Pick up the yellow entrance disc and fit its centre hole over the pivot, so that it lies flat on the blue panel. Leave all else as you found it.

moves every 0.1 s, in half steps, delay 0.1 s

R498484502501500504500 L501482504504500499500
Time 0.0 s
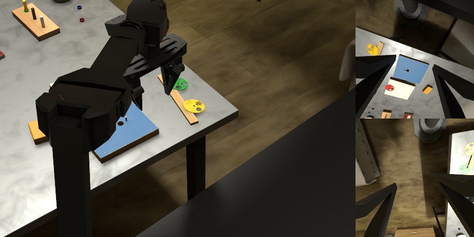C544 R552691544502600499423501437066 L487696462500600498422498437066

L504482509506506499500
L509482518506514499500
L516482532509526498500
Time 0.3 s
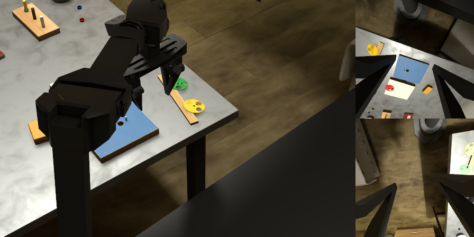C544 R552691544502600499423501437066 L487696462499600498422498438066

L524484544509536498500
L531486549509544498500
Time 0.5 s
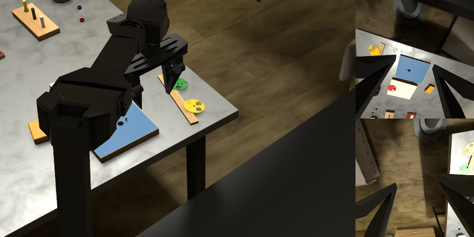C544 R552691544502600499423501437066 L487696464500600499417499444066

L534488554509548498500
L536488556511550498500
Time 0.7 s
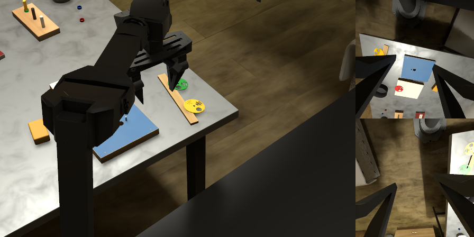C544 R552691544502600499423501437066 L489696467500600500411500454066

L536490556511550498500
L536490556511550498500
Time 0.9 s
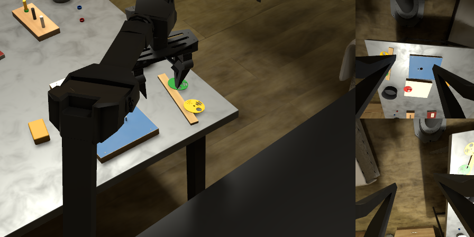C544 R552691544502600499423501437066 L491697471500600501406500467066

L536490556511550498500
L536492556511550496500
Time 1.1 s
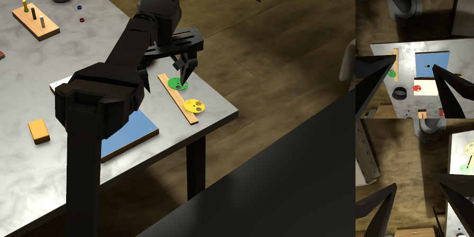C544 R552691544502600499423501437066 L494698475501600502402501481066

L534494554509550496500
L535498552509550496500
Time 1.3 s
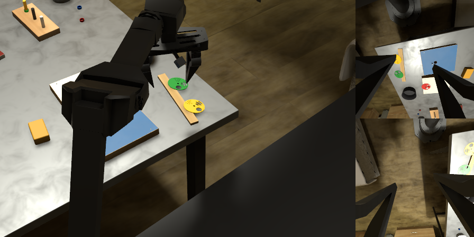C544 R552691544502600499423501437066 L496698479502600503400502495066

L533500551511550498500
L535504552511550498500
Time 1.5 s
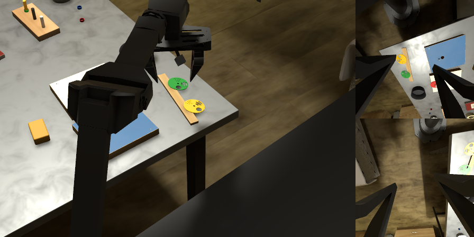C544 R552691544502600499423501437066 L498700483503600504400503508066

L535506550511550498500
L533510547511550496500
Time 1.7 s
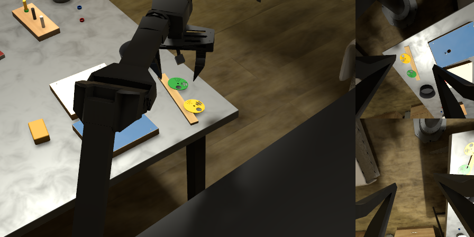C544 R552691544502600499423501437066 L500702487504600505403502522066

L532512545511550496500
L530514543511548496500
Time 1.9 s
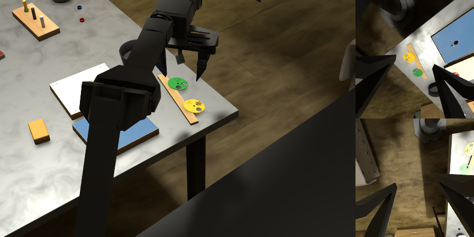C544 R552691544502600499423501437066 L502704490505600505407503536066

L529516540511548496500
L527518538509550498500
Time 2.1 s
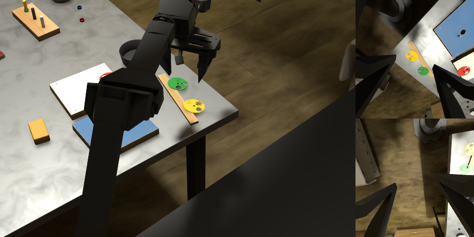C544 R552691544502600499423501437066 L504707493506600506412503548066

L526522536509550498500
L524524531511550498500
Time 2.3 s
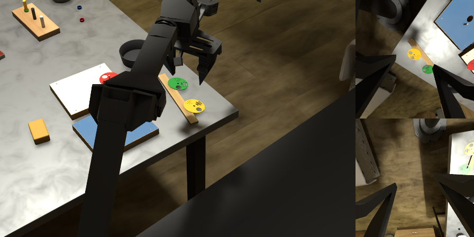C544 R552691544502600499423501437066 L505711496507600506420502560066

L523526529511550496500
L522526525511550496500
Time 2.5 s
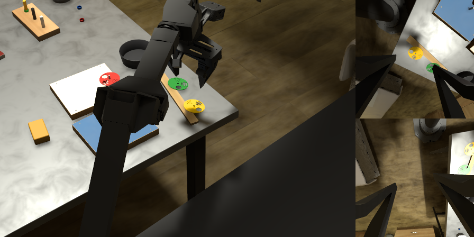C544 R552691544502600499423501437066 L506715498508600506429502570066

L518528522511548496500
L515528519511544496500
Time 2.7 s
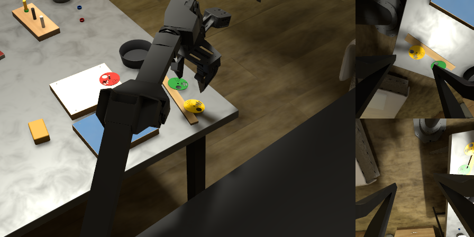C544 R552691544502600499423501437066 L507719499510599505440502580066

L513526519511540496500
L509528514509528496500
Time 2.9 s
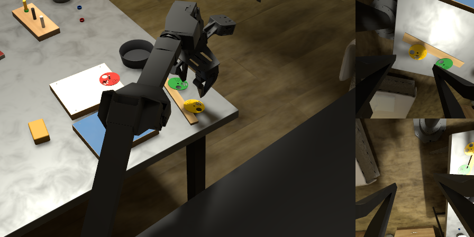C544 R552691544502600499423501437066 L509722500511599506450500587066

L504528511505516497500
L502520509
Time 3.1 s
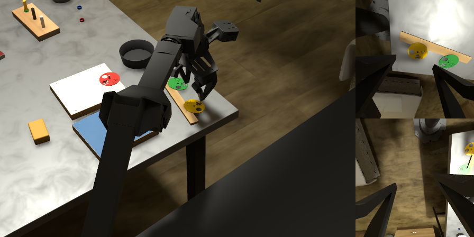C544 R552691544502600499423501437066 L509725501512599507457499590066

L498508508
hold
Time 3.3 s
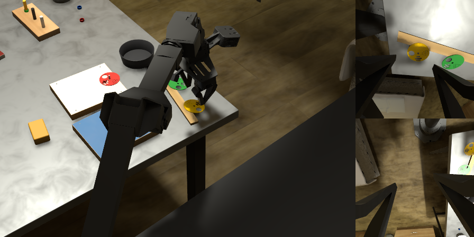C544 R552691544502600499423501437066 L510729501513599506459500591066

hold
hold
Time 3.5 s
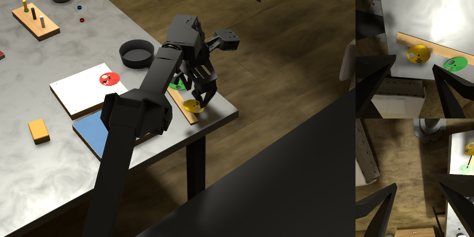C544 R552691544502600499423501437066 L510730501512599505459500591066

L498482510
L493490517505506495500
L489500522504512493500
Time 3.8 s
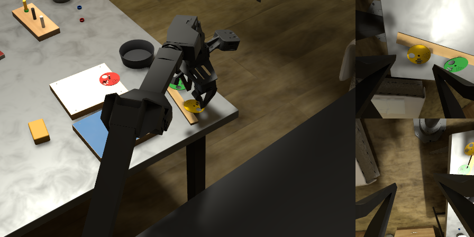C544 R552691544502600499423501437066 L510730501512599505459500591066

L487508522
L487508516503506495500
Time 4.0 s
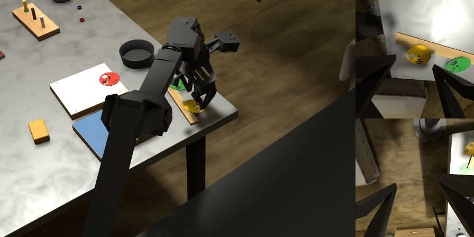C544 R552691544502600499423501437066 L509732502514599504463502593066

L492498511
hold
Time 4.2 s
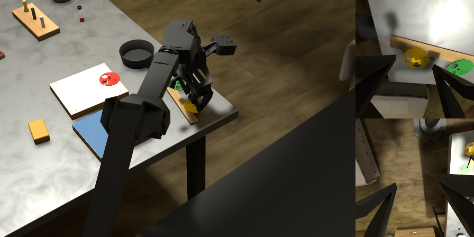C544 R552691544502600499423501437066 L508734502515599503464502593066

hold
hold
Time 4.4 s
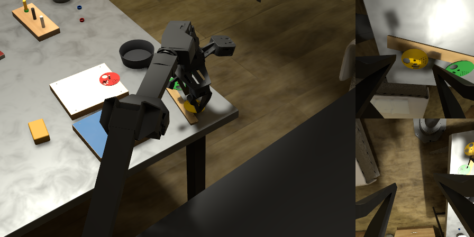C544 R552691544502600499423501437066 L508735502516599504464502593066

L499484506
hold
hold
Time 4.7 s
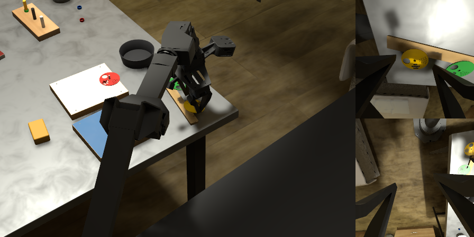C544 R552691544502600499423501437066 L508735502516599504464502593066

hold
L506484509
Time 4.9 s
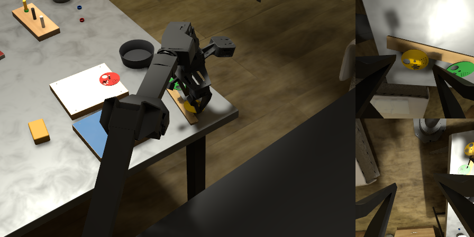C544 R552691544502600499423501437066 L508735502516599504464502593066

L512488511506500499492
L514492511
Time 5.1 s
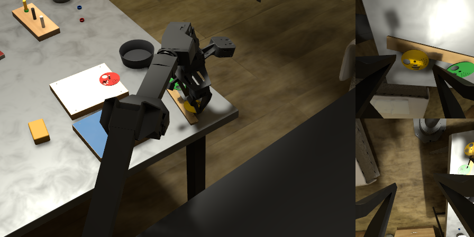C544 R552691544502600499423501437066 L508736502515599503464503593059

L515494509506500499500
L513490507504502499494
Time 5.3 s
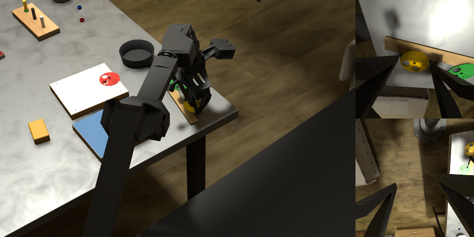C544 R552691544502600499423501437066 L509737503515599504464502593058

hold
hold
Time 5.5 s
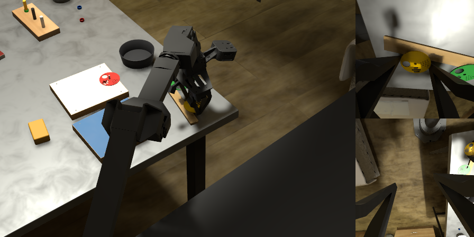C544 R552691544502600499423501437066 L509738502515599503464503593052

L509482506505500497484
hold
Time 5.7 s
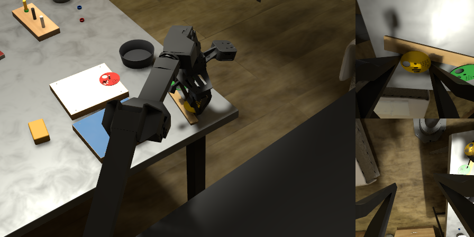C544 R552691544502600499423501437066 L509738502515599503464503593048

hold
hold
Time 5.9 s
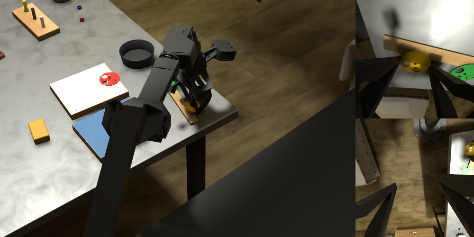C544 R552691544502600499423501437066 L509738503515599503464502593048

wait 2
L499448506507498497500
L491416504511494496500
L482394498513482495500
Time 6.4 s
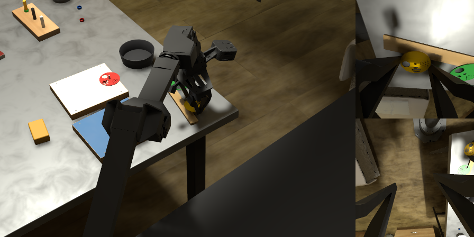C544 R552691544502600499423501437066 L509737502515599503464503593048

L472380496518466493500
L459386490520456492500
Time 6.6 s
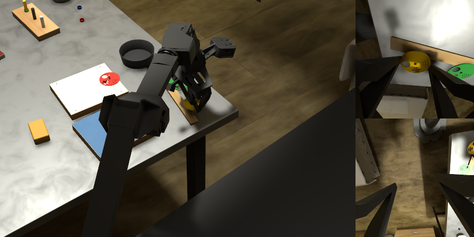C544 R552691544502600499423501437066 L508731501516599506458502591048

L449404482518452493500
L442418474518452493500
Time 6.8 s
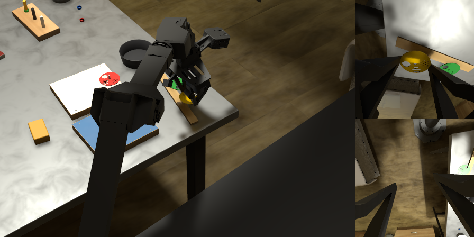C544 R552691544502600499423501437066 L504727499516598511446500584048

L441426470516452493500
L439434467518452493500
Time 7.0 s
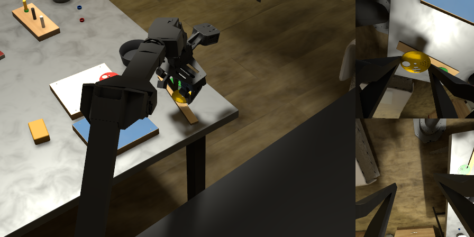C544 R552691544502600499423501437066 L500724496516598515436499577048

L435442469518450491500
L435448469518450491500
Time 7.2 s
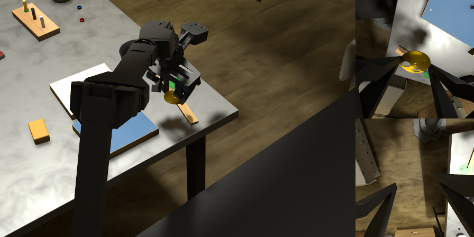C544 R552691544502600499423501437066 L495722492515597519426498567048

L433452470516450491500
L433456470516452493500
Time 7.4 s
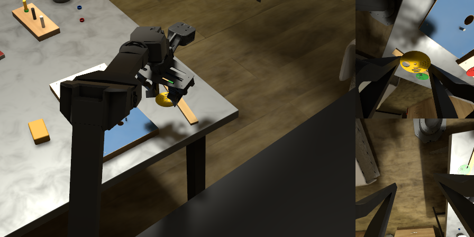C544 R552691544502600499423501437066 L490721489514596523417498556048

L432460472516452493500
L431468476516452493500
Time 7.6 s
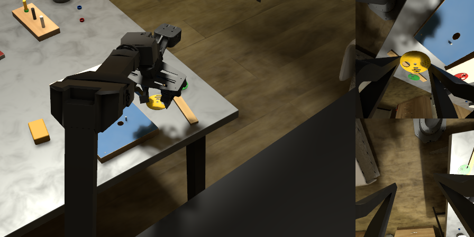C544 R552691544502600499423501437066 L485721487512596527411499545048

L430476484516454493500
L429494498513466496500
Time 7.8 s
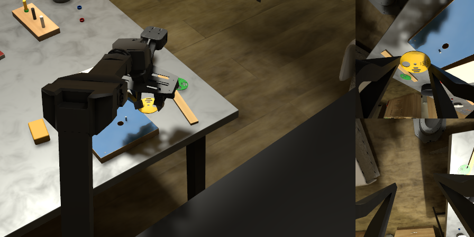C544 R552691544502600499423501437066 L480721484510595530406500533048

L435508511509480498500
L447510522
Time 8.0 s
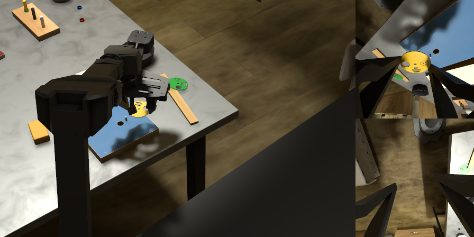C544 R552691544502600499423501437066 L475723484508594532403500526048

L463510523
L480504520
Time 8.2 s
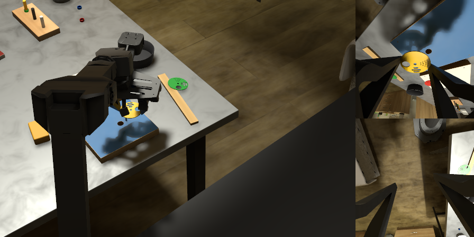C544 R552691544502600499423501437066 L472725485508594532403500525048

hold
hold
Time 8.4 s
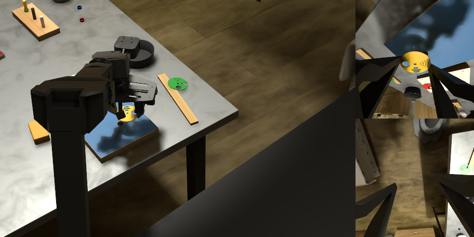C544 R552691544502600499423501437066 L471726485508595532403500524048

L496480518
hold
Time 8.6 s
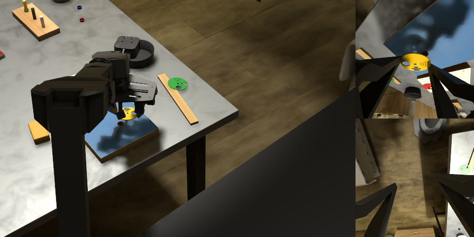C544 R552691544502600499423501437066 L471727486508594532403500524048

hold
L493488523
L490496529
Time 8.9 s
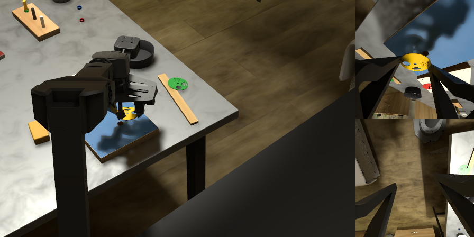C544 R552691544502600499423501437066 L471727486508594532403500525048

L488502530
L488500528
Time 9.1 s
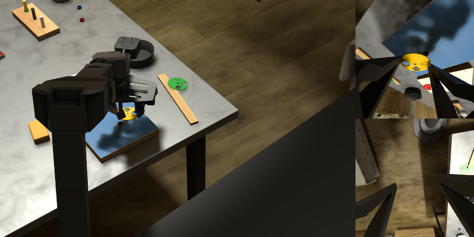C544 R552691544502600499423501437066 L471728487508594532403500525048

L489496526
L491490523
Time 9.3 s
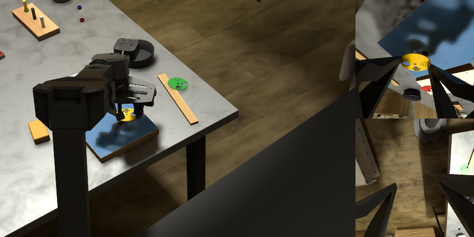C544 R552691544502600499423501437066 L470730488508595532403500525048

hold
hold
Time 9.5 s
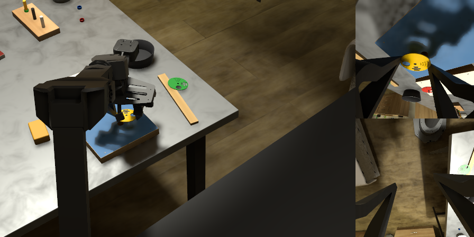C544 R552691544502600499423501437066 L470731488508595532403500525048

L495480517
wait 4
L493484517
L492488519
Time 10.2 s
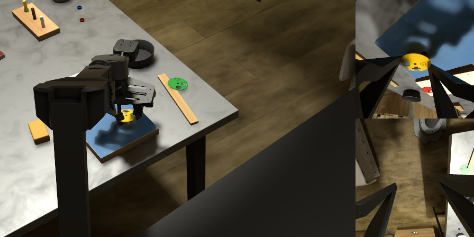C544 R552691544502600499423501437066 L470731488508594532403500525048

L492490519
L493490517
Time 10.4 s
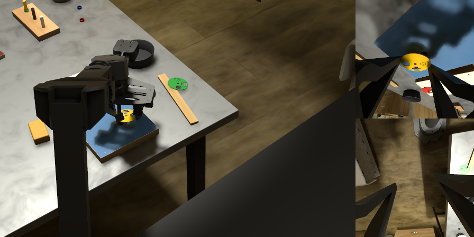C544 R552691544502600499423501437066 L470731488508594532403500525048

L493492513
L494496509504500501500
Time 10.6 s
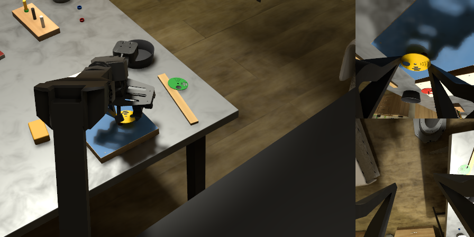C544 R552691544502600499423501437066 L470732489508594532403500525048

L495498505
hold
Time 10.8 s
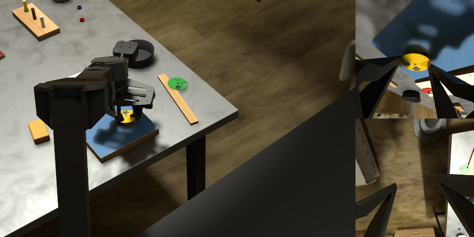C544 R552691544502600499423501437066 L470733489508594532403500525048

hold
hold
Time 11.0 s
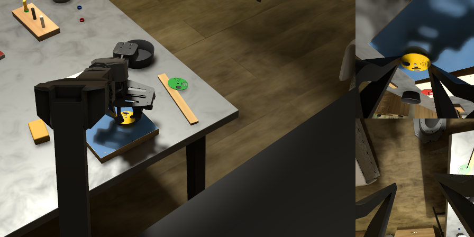C544 R552691544502600499423501437066 L469733489508594532403500525048

hold
L495494505
L495496505
L495496505
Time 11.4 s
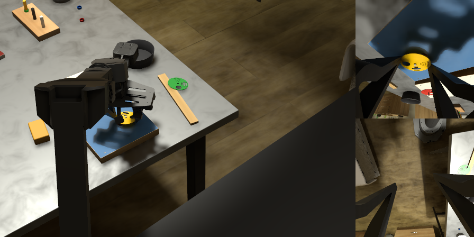C544 R552691544502600499423501437066 L469733489508594532403500525048

L495494505502498500510
L495492505502498498507
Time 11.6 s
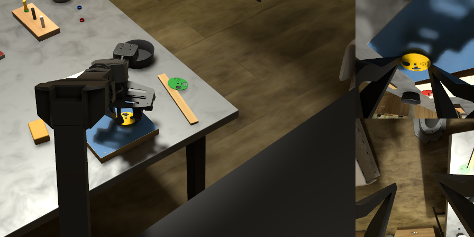C544 R552691544502600499423501437066 L469734489508594532403500525058

hold
hold
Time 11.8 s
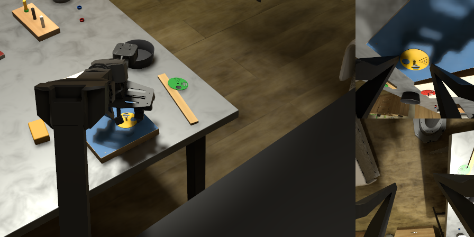C544 R552691544502600499423501437066 L469734489508594532403500524055

L497486505504500501511
L496460511508500502500
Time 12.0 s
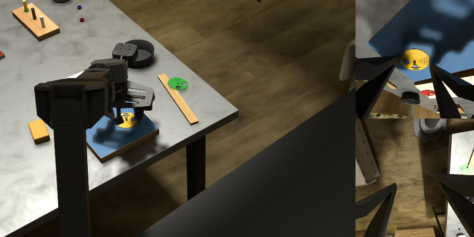C544 R552691544502600499423501437066 L469734489508594532403501524061

L495428515510500502500
L496394511512500500500
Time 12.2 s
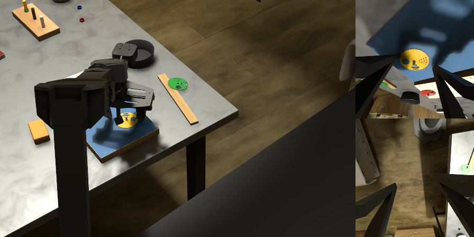C544 R552691544502600499423501437066 L469733489508595531403500524066

L495366507
L496358491512498500500
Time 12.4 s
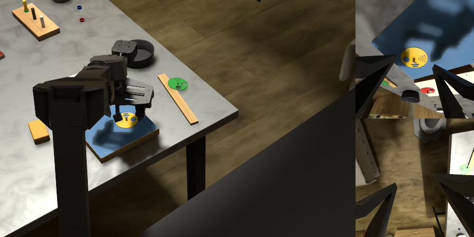C544 R552691544502600499423501437066 L469727488508594532403500525066

L493370474
L493390464508498500500
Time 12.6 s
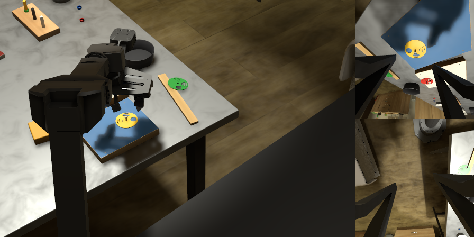C544 R552691544502600499423501437066 L469719486508594533403500524066

L494416460
L493440472
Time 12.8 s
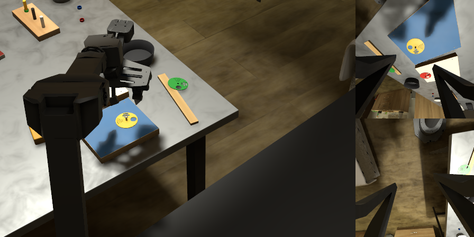C544 R552691544502600499423501437066 L469713483508594533403500524066

hold
L495464497
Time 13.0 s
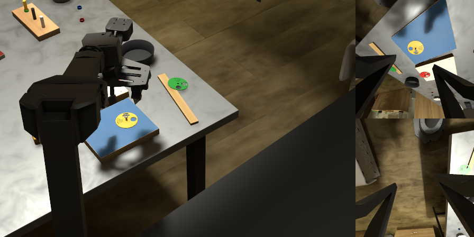C544 R552691544502600499423501437066 L468712481508594533403500524066

hold
hold
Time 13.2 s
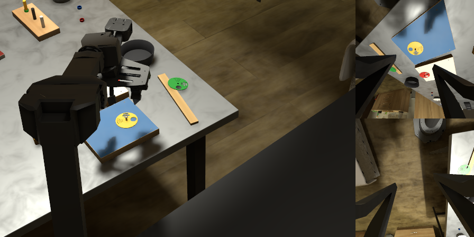C544 R552691544502600499423501437066 L468712481508594533403500524066

L495468503
hold
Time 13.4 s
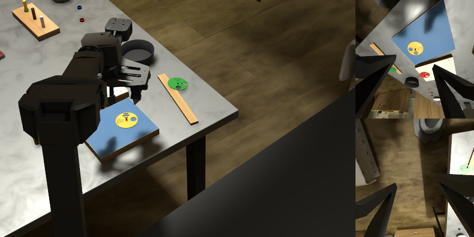C544 R552691544502600499423501437066 L468712481508594533403500524066

hold
hold
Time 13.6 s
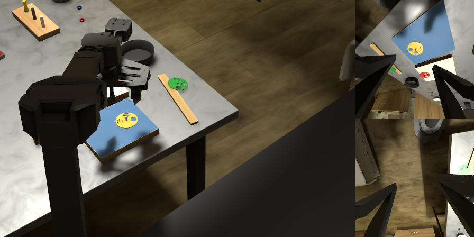C544 R552691544502600499423501437066 L468712480508594533403500524066

hold
hold
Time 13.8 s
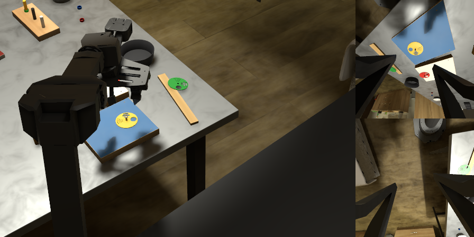C544 R552691544502600499423501437066 L468712480508594533403500524066

done
